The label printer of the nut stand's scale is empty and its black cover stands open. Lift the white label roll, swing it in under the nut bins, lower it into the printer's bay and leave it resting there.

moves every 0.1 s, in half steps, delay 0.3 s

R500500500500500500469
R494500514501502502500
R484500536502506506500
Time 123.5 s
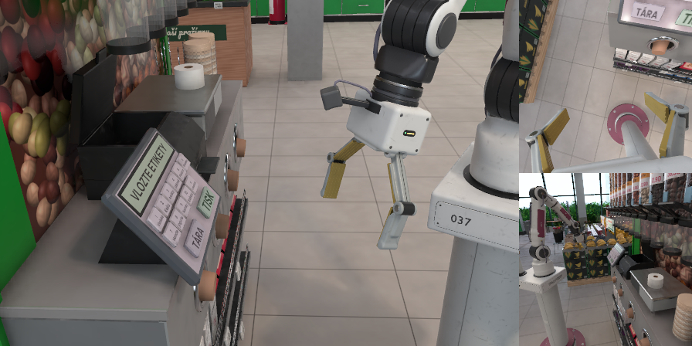C527 R532596404474596488463502593144

R471498569501512510500
R461498598502518514500
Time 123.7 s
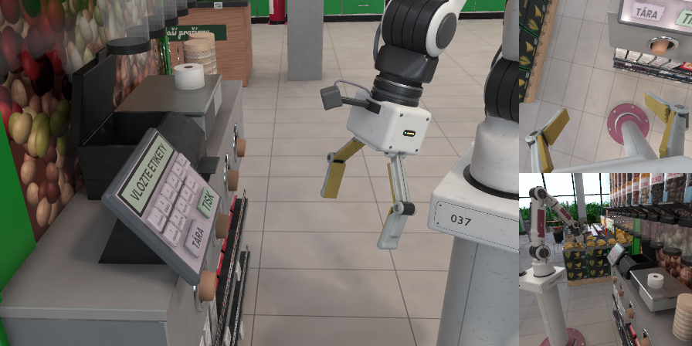C527 R532596405474596488463502593144

R455496620503522518500
R454496631503524518500
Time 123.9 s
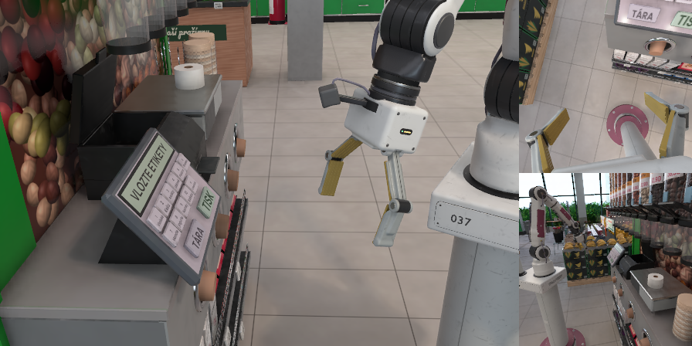C527 R530596409472595489466501594131

R456496637503526518500
R457494641503526518500
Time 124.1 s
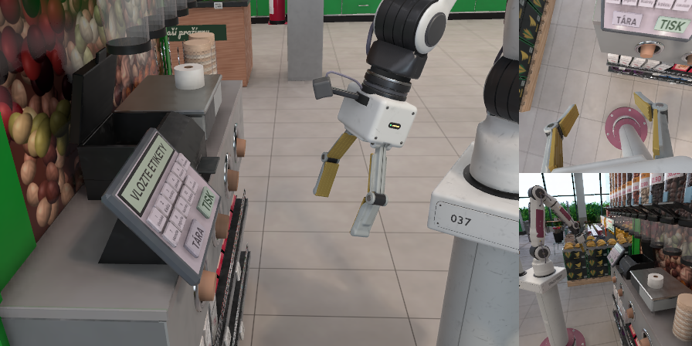C527 R527596418467594490471500596113

R459494642503526518500
R462492643503528516500
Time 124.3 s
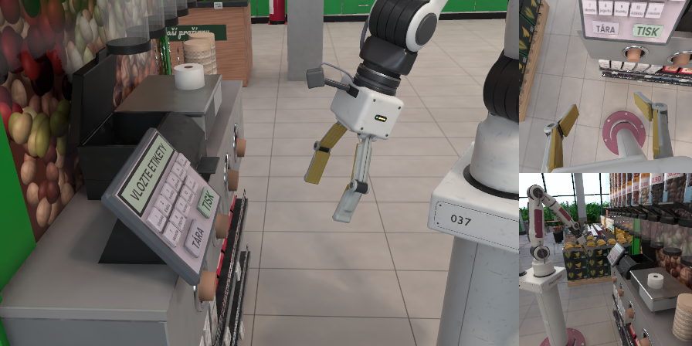C527 R523596429462592493478498597113

R466490642503528516500
R466490644502530514500
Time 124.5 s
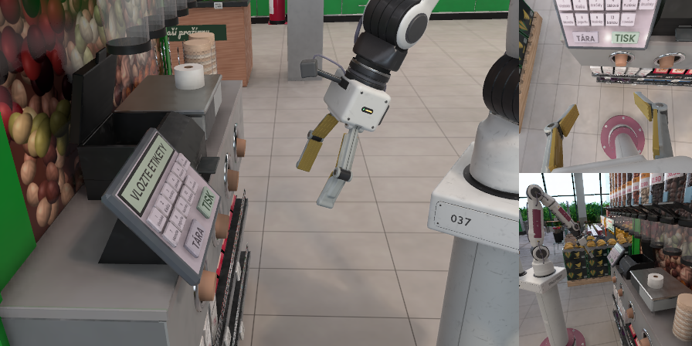C527 R520596437458591496483497599113

R469488645500528515500
R469488647500528513500
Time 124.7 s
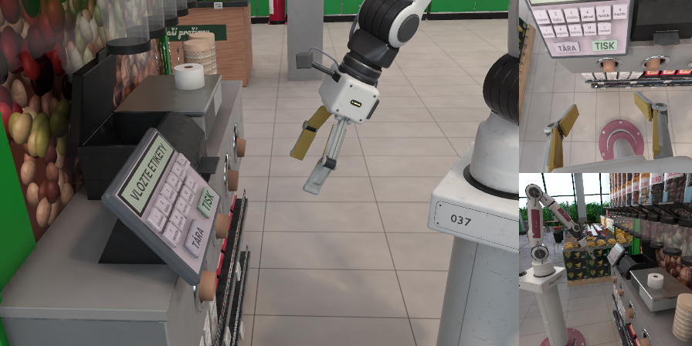C527 R517596451453588500493496600113

R471486647500526513500
R469486647500526513500
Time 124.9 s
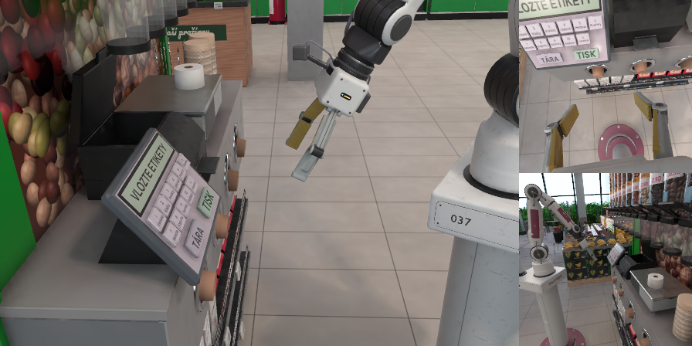C527 R514595463450586504501496600113

R469486647500524513500
R469484647500524513500
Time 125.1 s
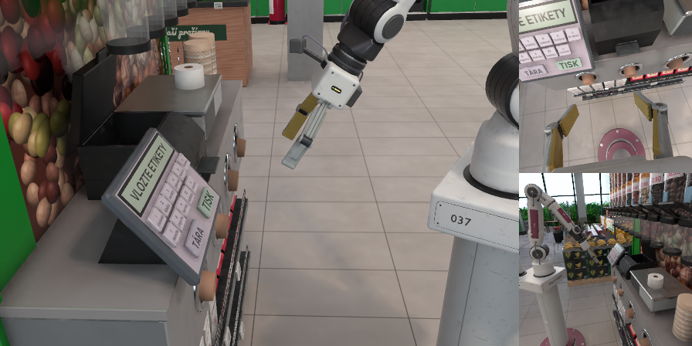C527 R512595474447585507508497600113

R469484647500520513500
R469484647498518513500
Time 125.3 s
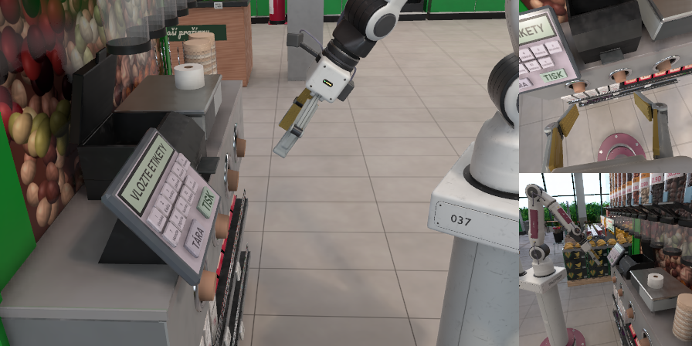C527 R509595486445583510515498599113

R467484648498516513500
R467484646498514513500
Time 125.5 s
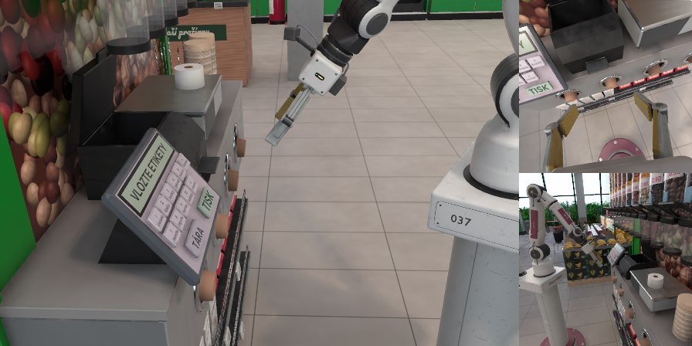C527 R507594497442581513521499598113

R464486643500512513500
R461488641500508513500
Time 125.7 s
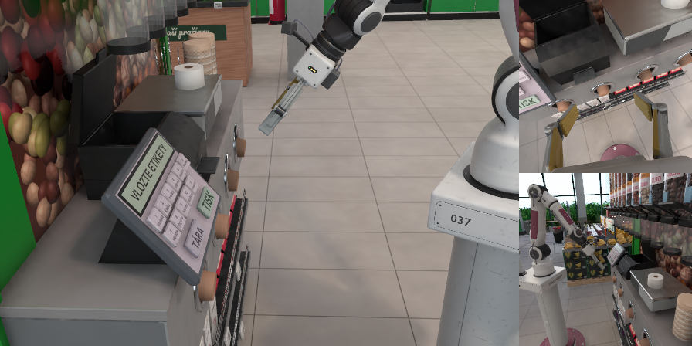C527 R504593509440579514525502597113

R459488640502504514500
R456488639502502514500
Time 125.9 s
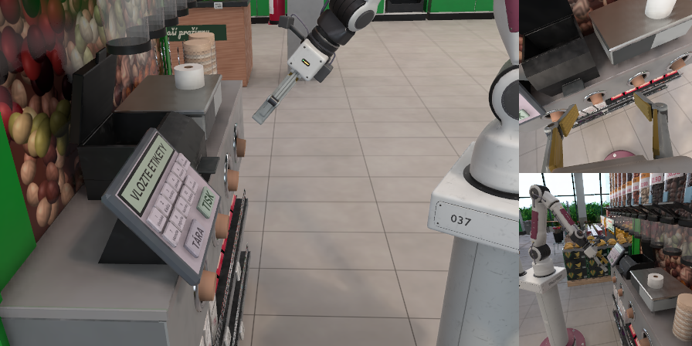C527 R501592521438577516528503596113

R451488636502498514500
R446490633504496513500
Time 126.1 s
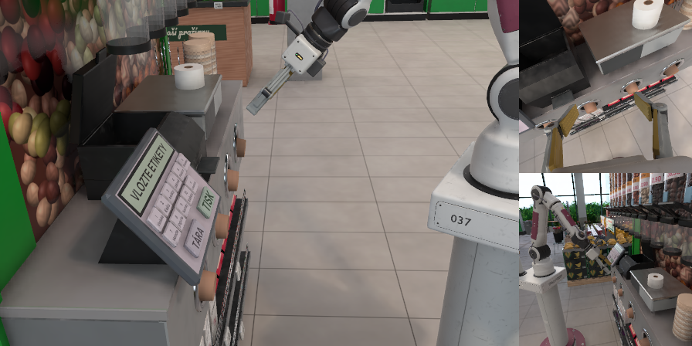C527 R498591532436575517530504595113

R439490631506492513500
R434490629506490513500
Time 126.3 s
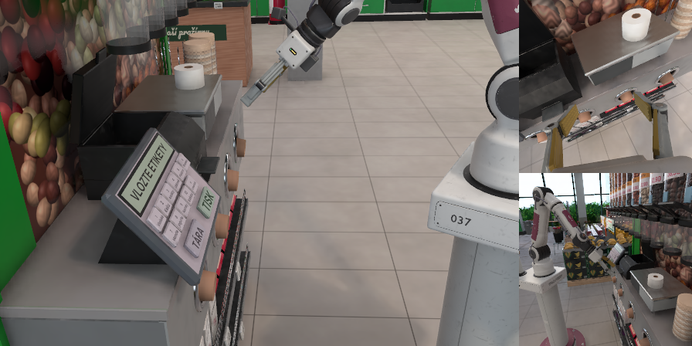C527 R494590543433572517529505595113

R428490622507488510500
R422492616509486510500
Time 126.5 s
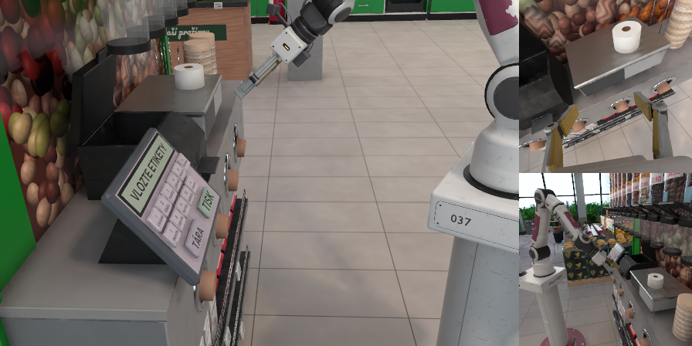C527 R490590554430570516527505596113

R425492596511484509500
R435494576509486508500
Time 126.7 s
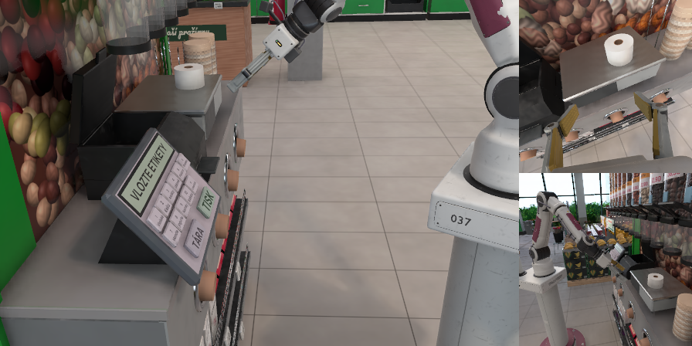C527 R484589564427567515524505597113

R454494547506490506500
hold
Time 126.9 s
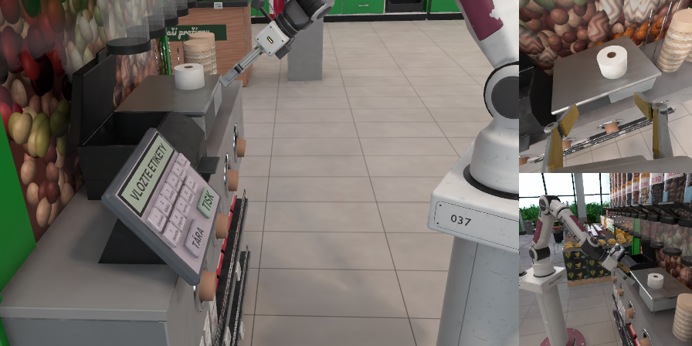C527 R478589573425565513519503598113

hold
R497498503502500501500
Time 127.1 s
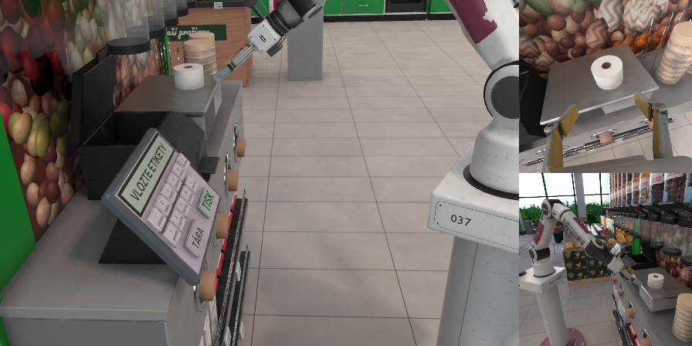C527 R473588578424564511515501599113

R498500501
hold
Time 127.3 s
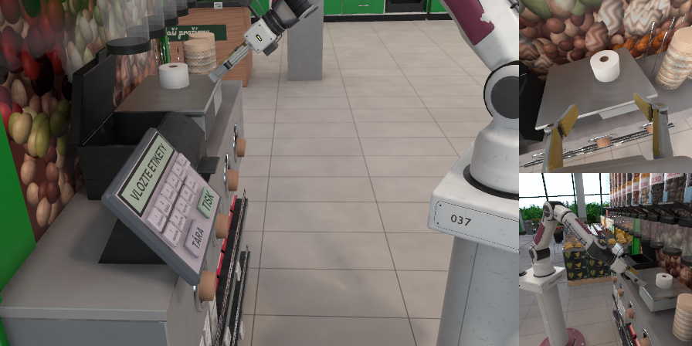C527 R472588579423563511515501599113

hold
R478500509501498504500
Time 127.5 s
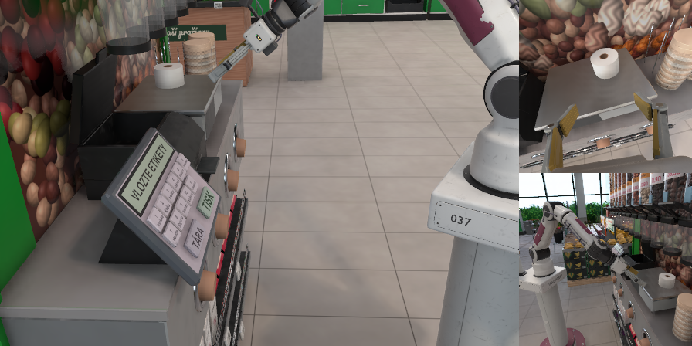C527 R472588579423563511515500599113

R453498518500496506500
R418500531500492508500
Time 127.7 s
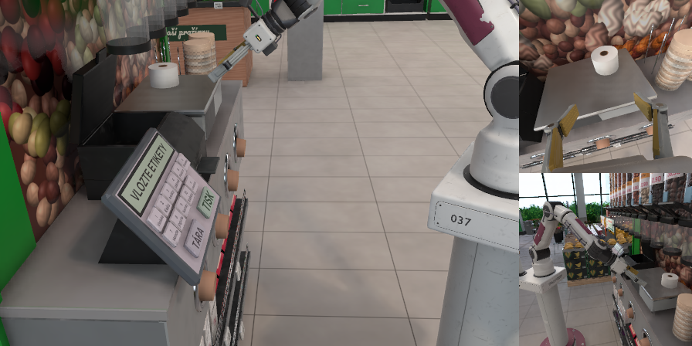C527 R472588579423563512515500599113

R395502538501492510500
R382506538500492508500
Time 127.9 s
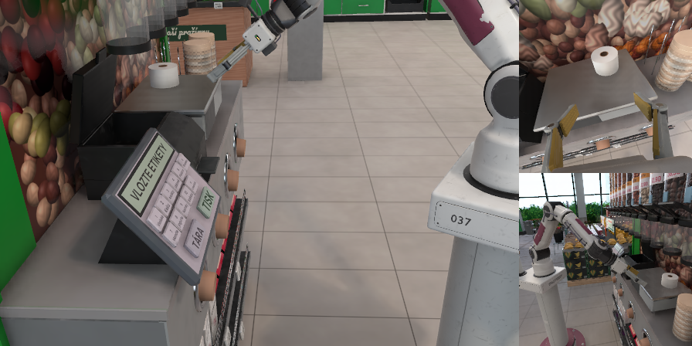C527 R469588580422562511514500599113

R383510535502492506500
R390512529501494504500
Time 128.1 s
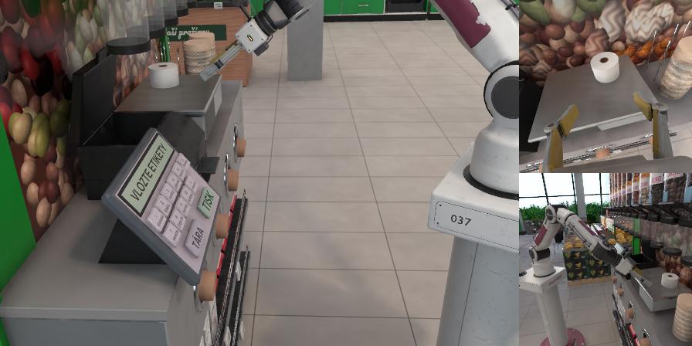C527 R461588583421560509511500599113

R399512520
R408512513501498502500
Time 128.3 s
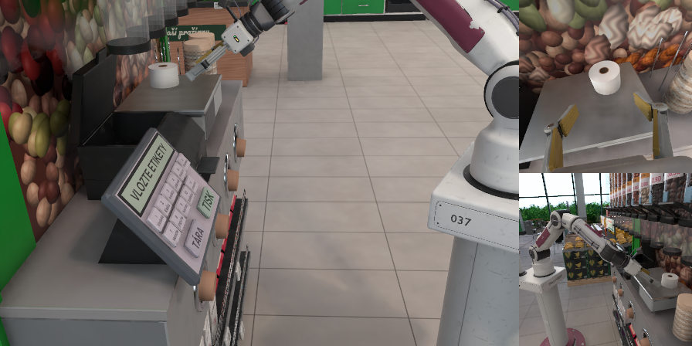C527 R452588586420559507509500600113

R425508508500500500500
R441508505
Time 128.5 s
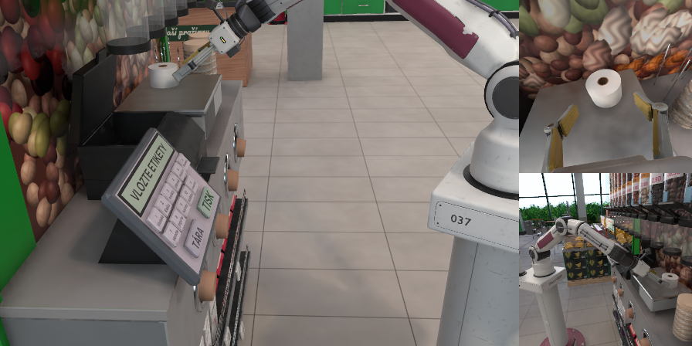C527 R443590588419559506507500600113

R464504505
hold
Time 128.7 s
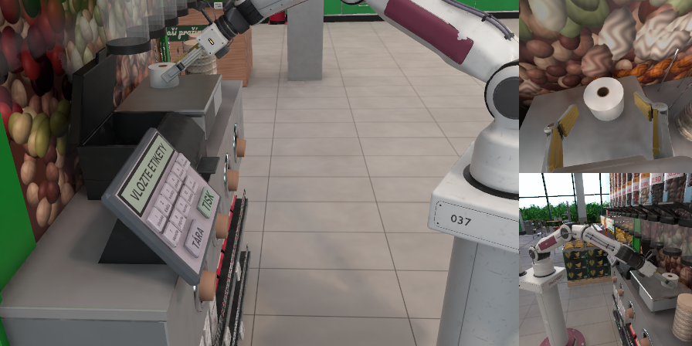C527 R436591589419559505507500600113

hold
R498498501500500500460
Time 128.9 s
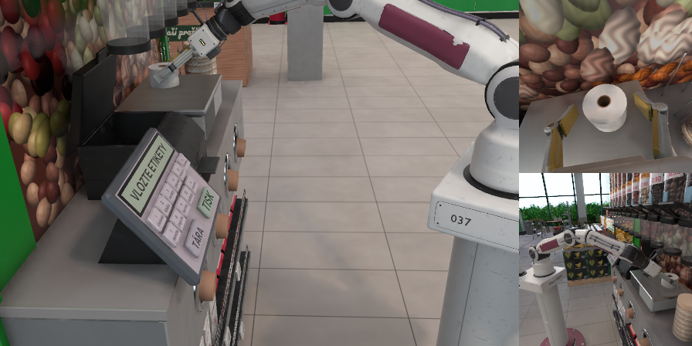C527 R433591590420559505507500600113

R500498500500500500460
R500498500500500500460
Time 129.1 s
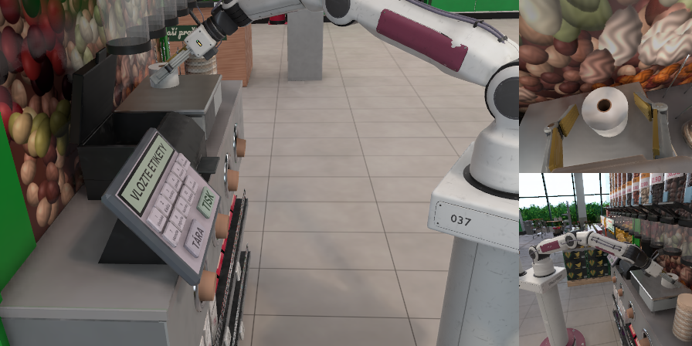C527 R432591590419559505507500600113

R500500500500500500460
R500500500500500500480
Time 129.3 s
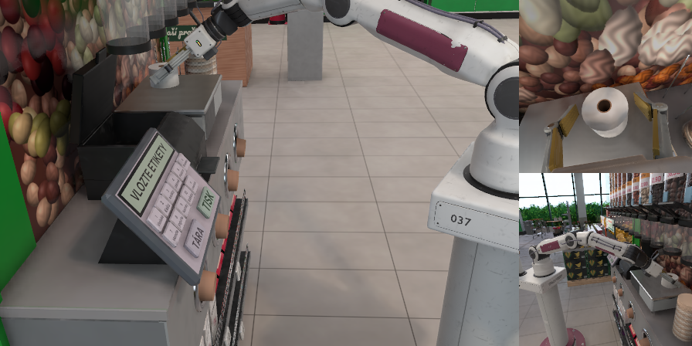C527 R432591590419559505507500600107

hold
R500498500501500502500
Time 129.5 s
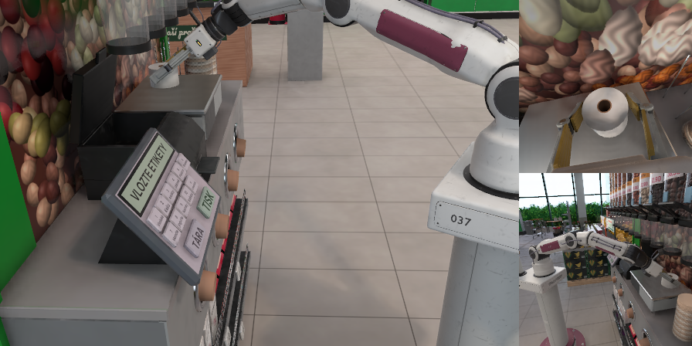C527 R432591590419559505507500600075

R499490498500500508500
R500480494503498516500
R500468487501498525500
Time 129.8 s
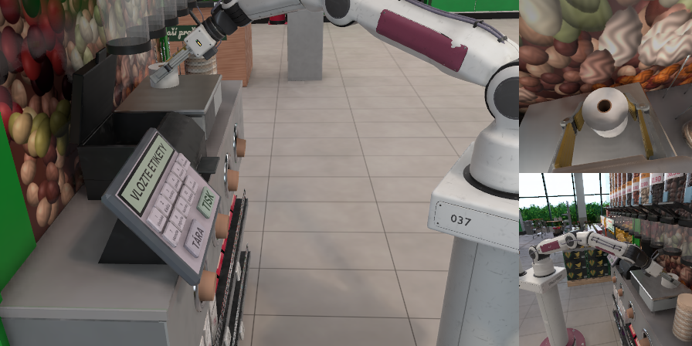C527 R432591590419559505507500600075

R502464480503496530500
R505464474501496531500
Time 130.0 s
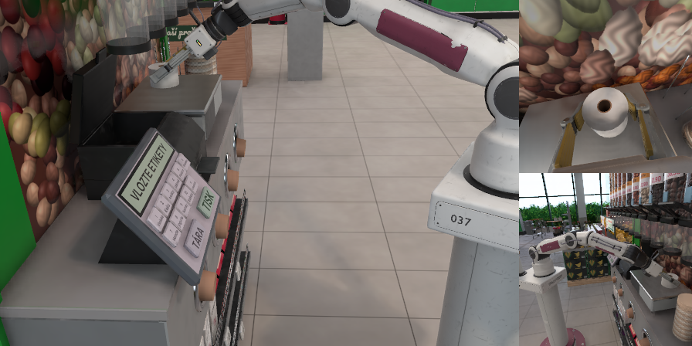C527 R432591589418557505507500600075

R505470469502496527500
R505478474501498518500
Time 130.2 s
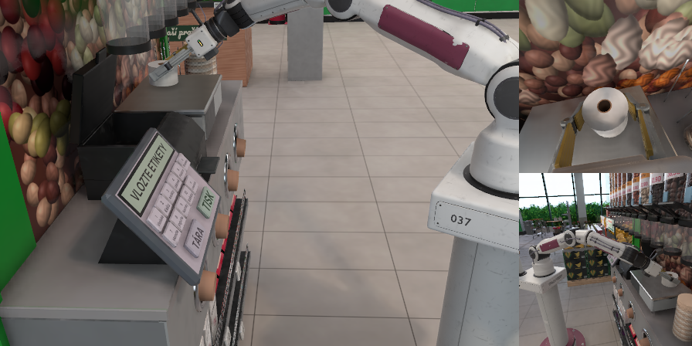C527 R432588588414551505506500600075

hold
hold
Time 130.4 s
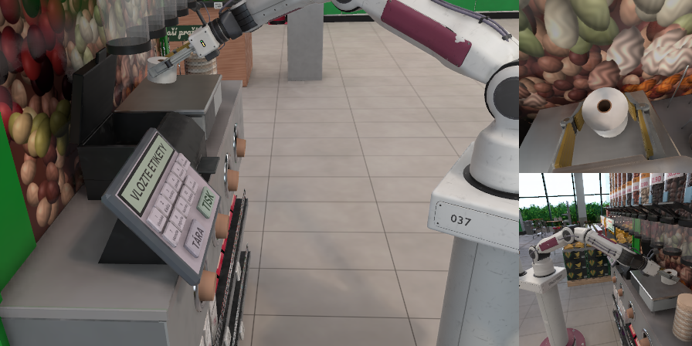C527 R432585586410543504505500600075

hold
hold
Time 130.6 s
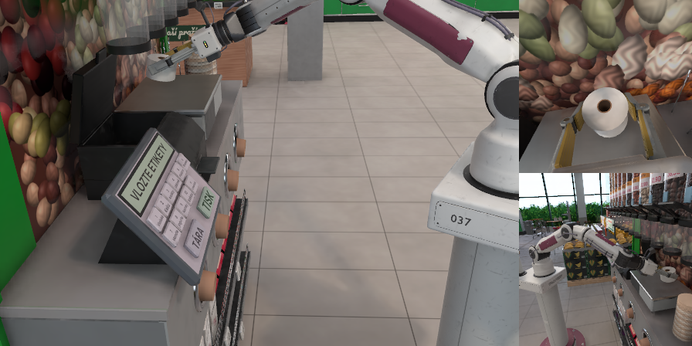C527 R432584584408539504504500600075

R501500496499498502500
R501496475499498504500
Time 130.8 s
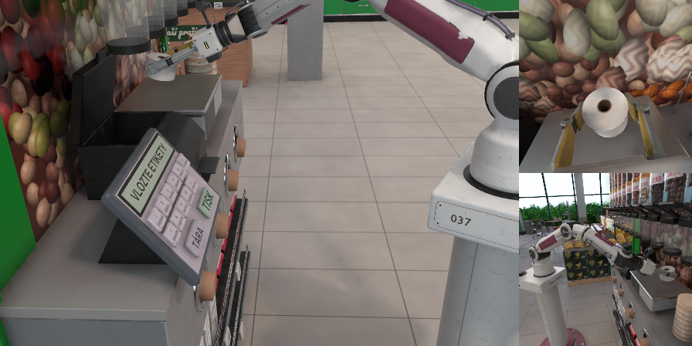C527 R432583583407538504504500600075

R501492449500494508500
R501484420501492510500
R502484403501490510500
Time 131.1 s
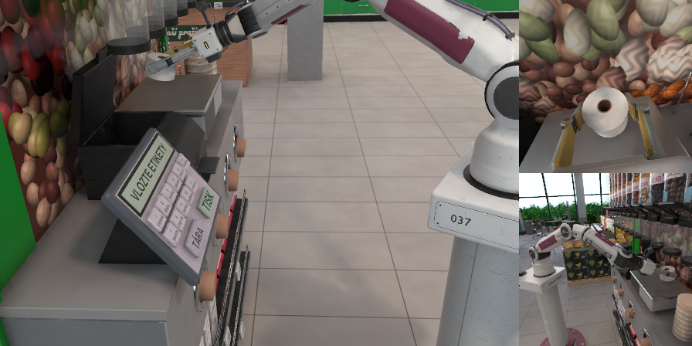C527 R432583583407537504504500600075

R503484393499490511500
R502484391499492511500
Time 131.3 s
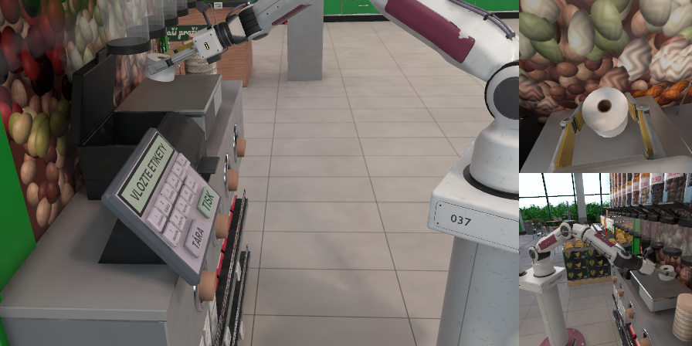C527 R432582579406535503503500600075

R502486391499492511500
R500488391500492508500
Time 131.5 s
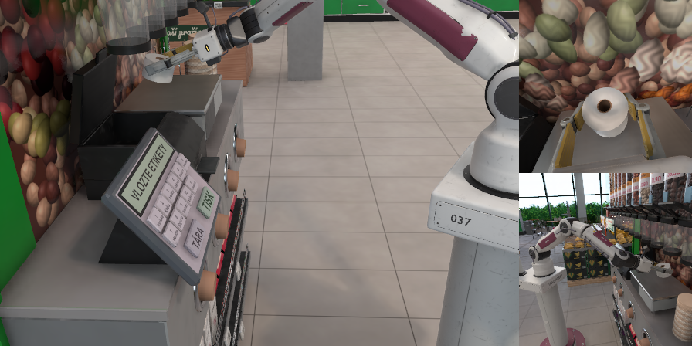C527 R433581571405532500500500600075

R500490391500492508500
R500490389500494506500
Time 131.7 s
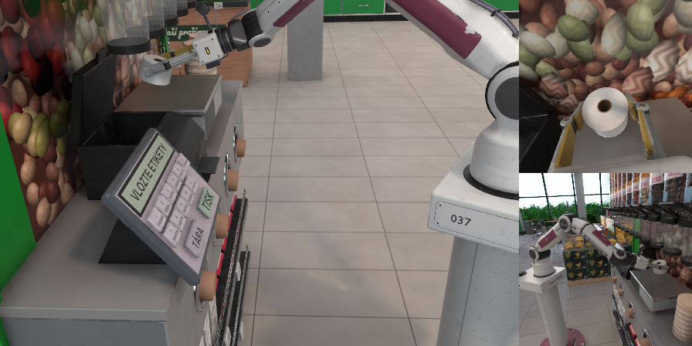C527 R433580562404529498498500600075

R500492389500494506500
R500494389
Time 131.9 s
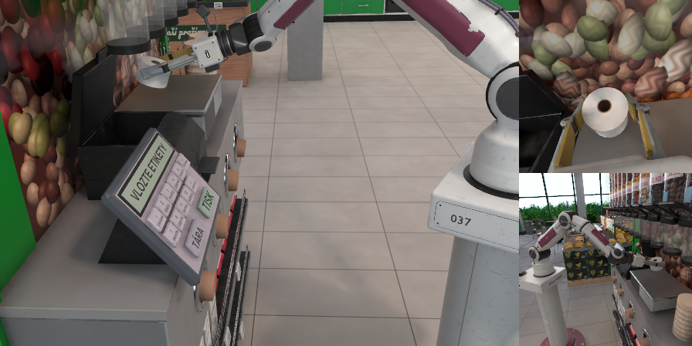C527 R433579553404527496496500600075

R500496391499496502500
R498496390
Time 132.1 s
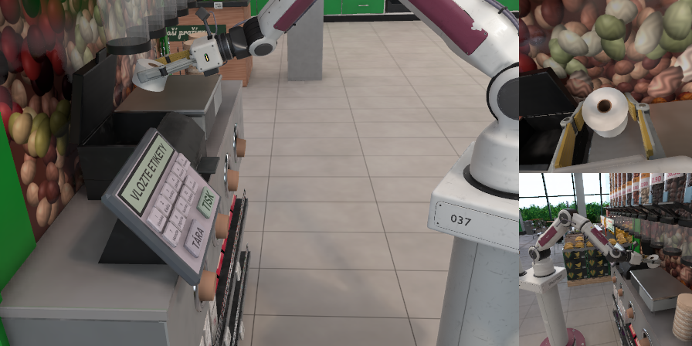C527 R433578544403524495495500600075

R498498390
R498498390
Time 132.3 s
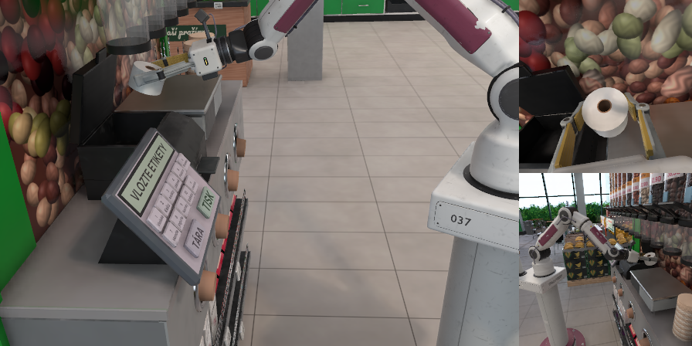C527 R433578535403523494494500600075

R498502390
R495504393499500498500
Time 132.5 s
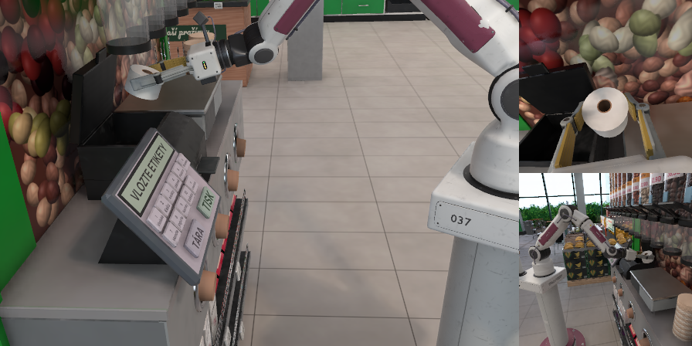C527 R433578526403523493493500600075

R491520402501502489500
R488534418501504481500
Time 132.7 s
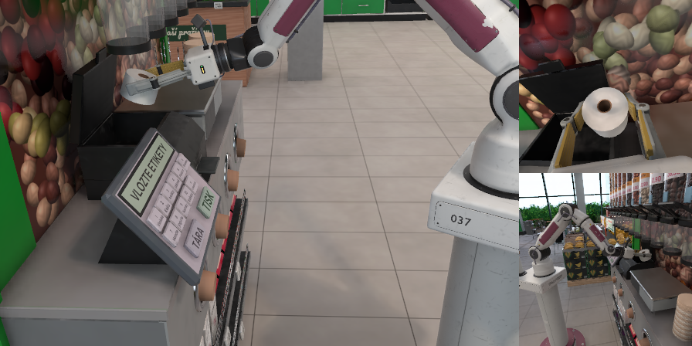C527 R433578517403523493493500600075

R485550444502506472500
R484558467500508466500
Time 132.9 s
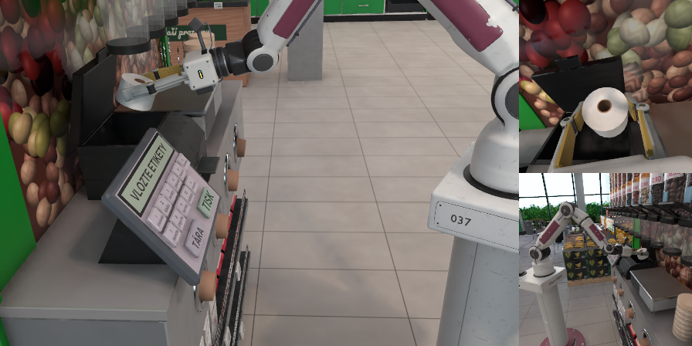C527 R432578508403523493493500600075

R483560486502508464500
R484560494501508462500
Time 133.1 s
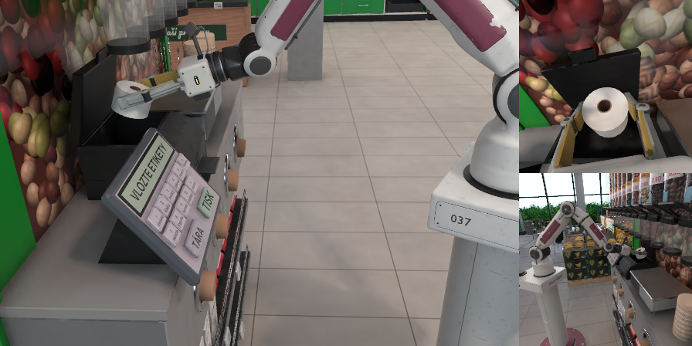C527 R431581501404529495494500600075

R485558498501506462500
R485556498500506465500
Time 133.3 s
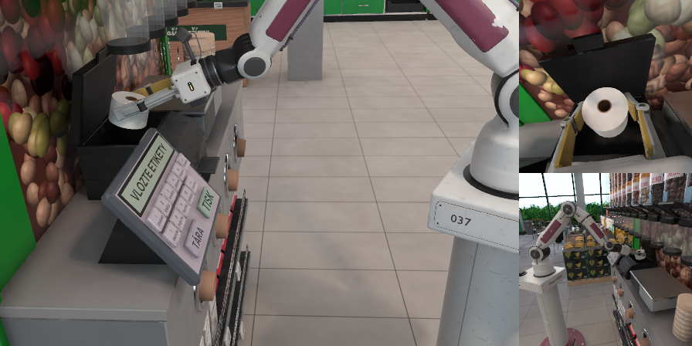C527 R430585499407535496496500600075

R486556502501506468500
R489556503501504475500
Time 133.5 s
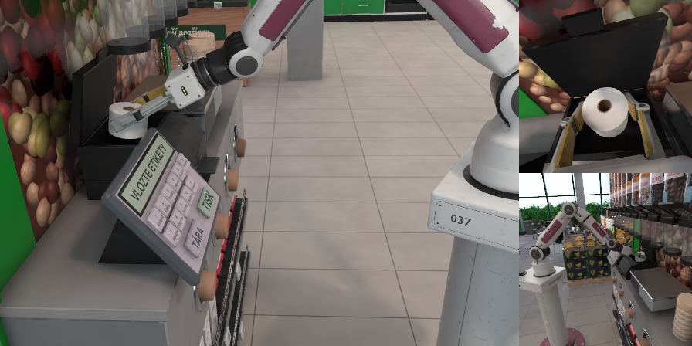C527 R428591498412548499499500600075

R491548505501504483500
R497538503
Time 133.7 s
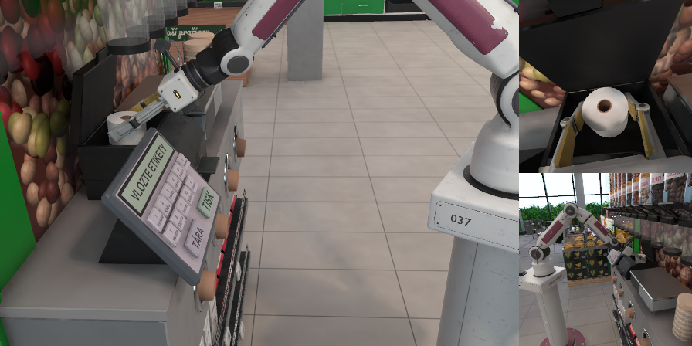C527 R427596498418557500500501600075

R498522501
hold
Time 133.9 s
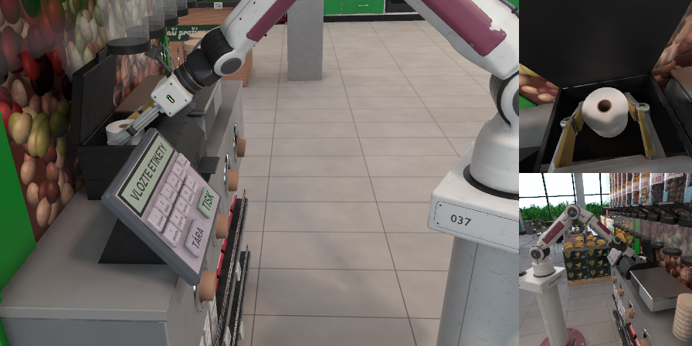C527 R426601498422562501501500600075

hold
hold
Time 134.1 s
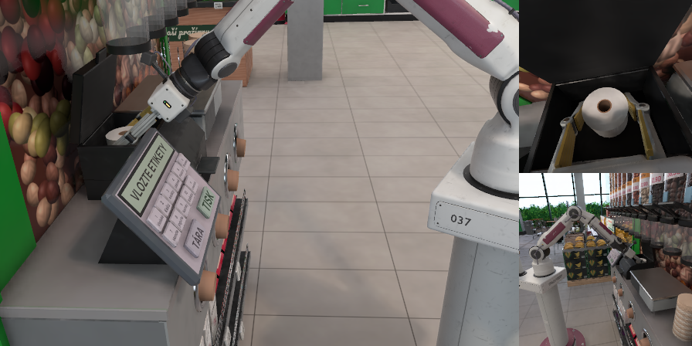C527 R426604499423564502502500600075

R500500500500500500500
hold
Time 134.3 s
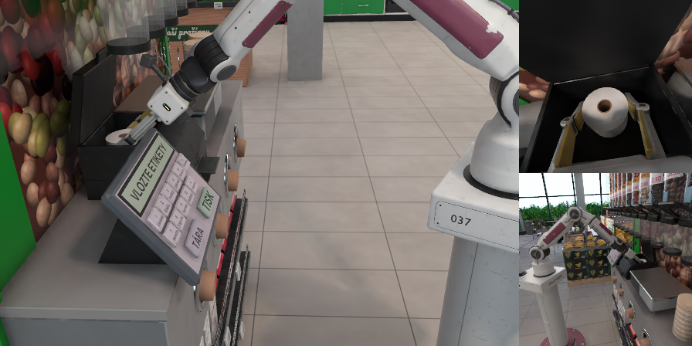C527 R425604499423564502502500600075

hold
hold
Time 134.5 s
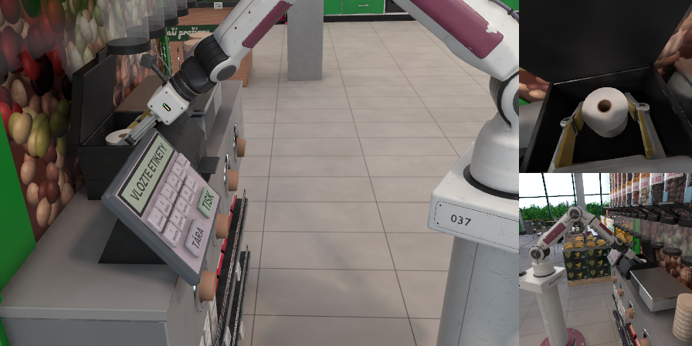C527 R425604499423564502502500600075

hold
hold
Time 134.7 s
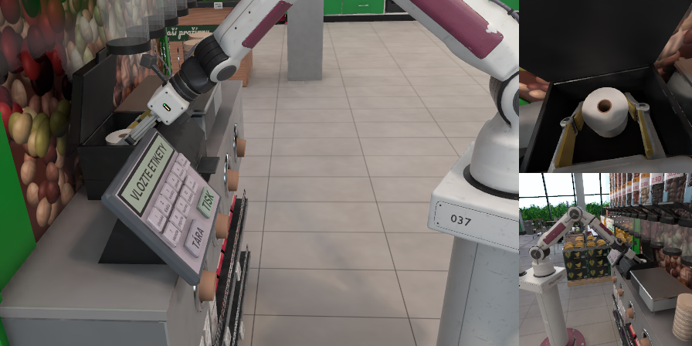C527 R425604499423564502502500600075

hold
hold
R500500500500500500519
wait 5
R502498499
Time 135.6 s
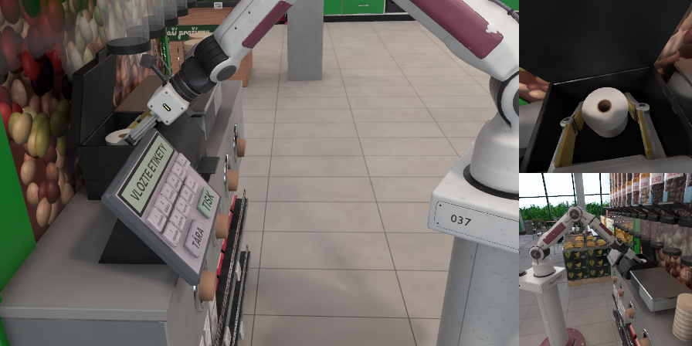C527 R425604499423564502502500600087

R510486499
R523472499501500504500
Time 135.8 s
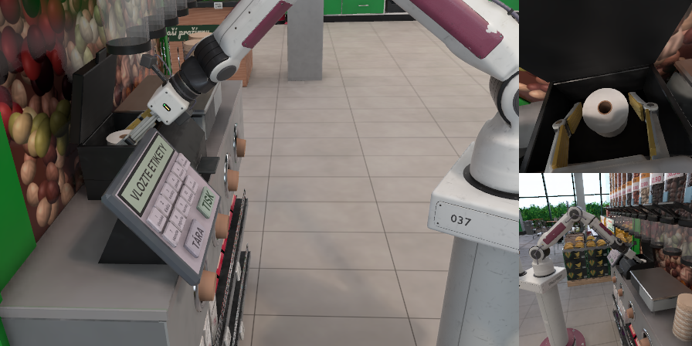C527 R425604499423564502502500600094

R539452499500500508500
R552440499500500513500
R562432498501500516500
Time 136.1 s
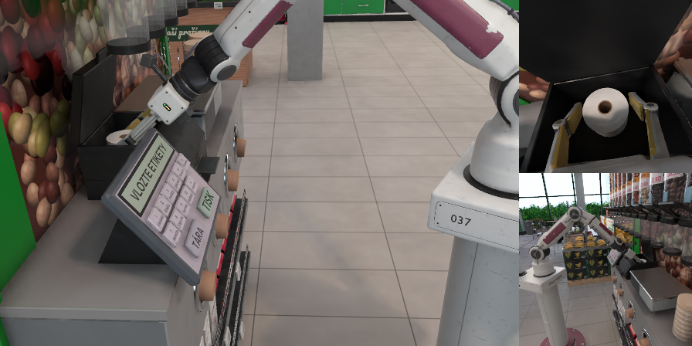C527 R426603499423564502502500600094

R568436498501500518500
R575446498501500516500
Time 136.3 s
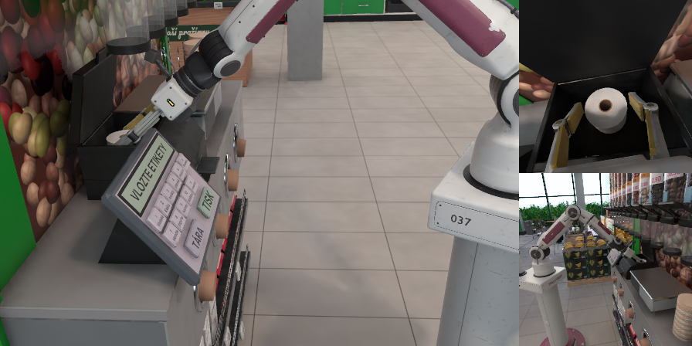C527 R429599498421562502502500600094

R581456498500500515500
R587468499499500511500
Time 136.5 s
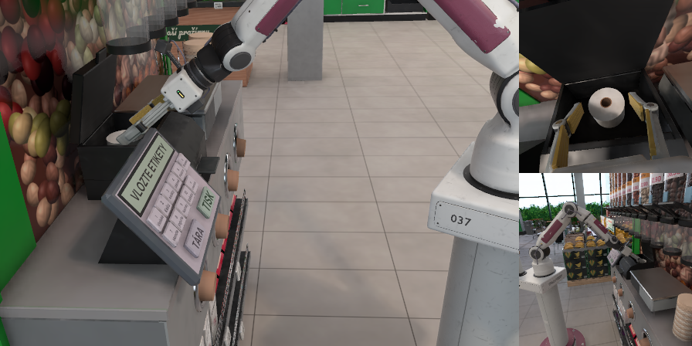C527 R434593498418558502502500600094

R591478497
R593486497499500504500
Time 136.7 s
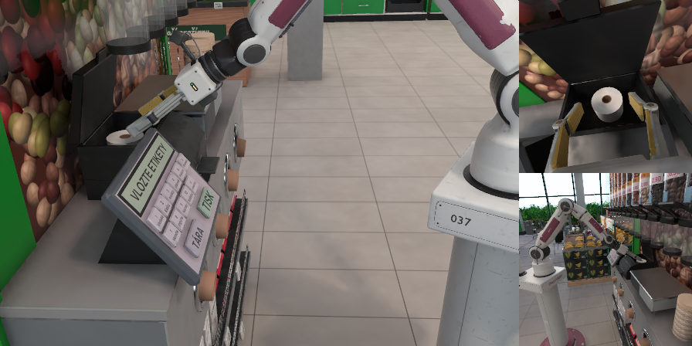C527 R441589498416554502502500600094

R593492497
R585494497
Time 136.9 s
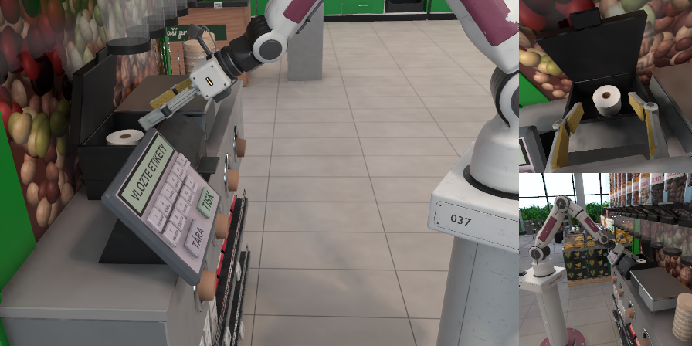C527 R448586498414551502502500600094

R574496496
R549498498
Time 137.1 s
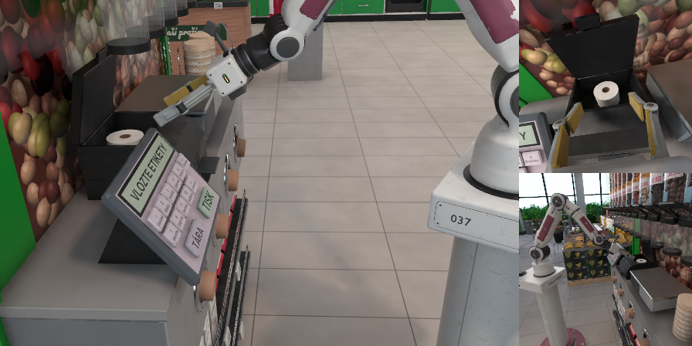C527 R456585498413550502503500600094

hold
hold
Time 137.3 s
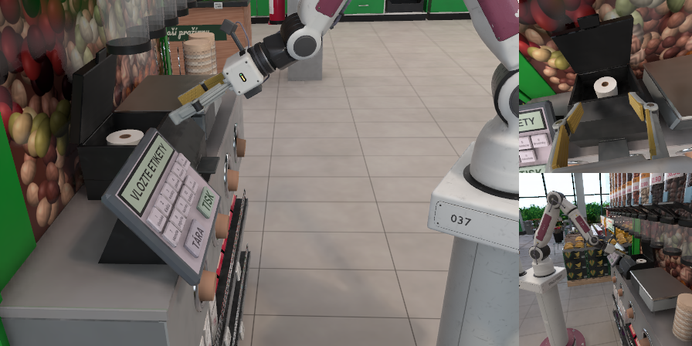C527 R463584498413549502503500600094

hold
hold
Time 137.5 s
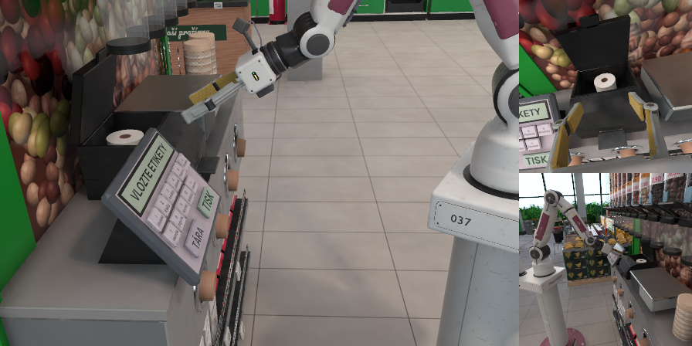C527 R467584498413549502503500600094

hold
hold
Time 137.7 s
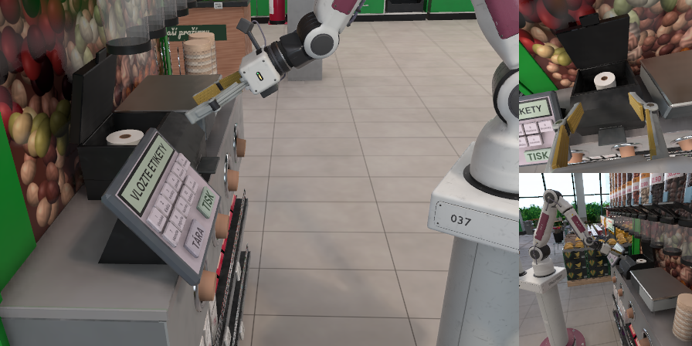C527 R468584498413550502503500600094

hold
hold
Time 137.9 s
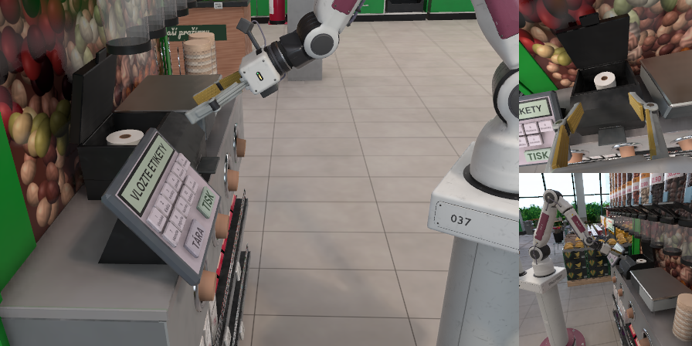C527 R467584498413550502502500600094

hold
hold
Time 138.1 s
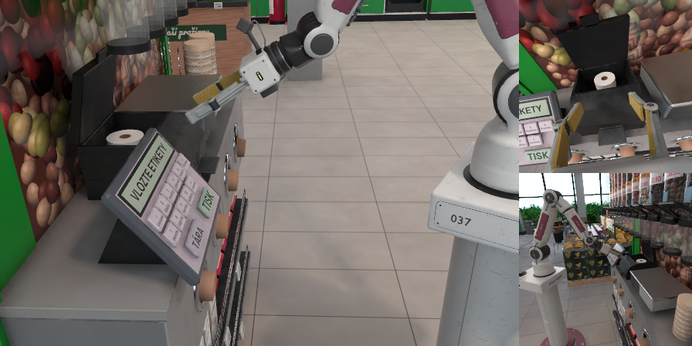C527 R467584497413550502502500600094

hold
hold
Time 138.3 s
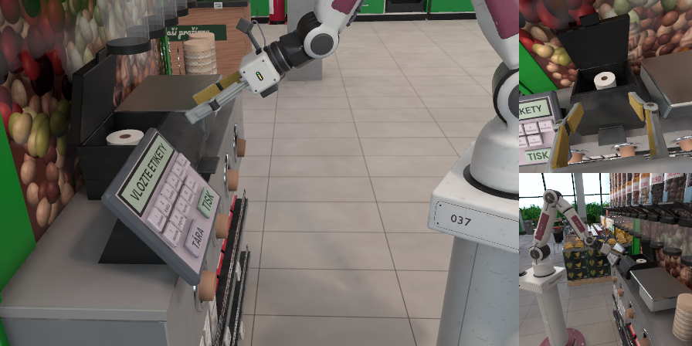C527 R467584497413550502502500600094

done
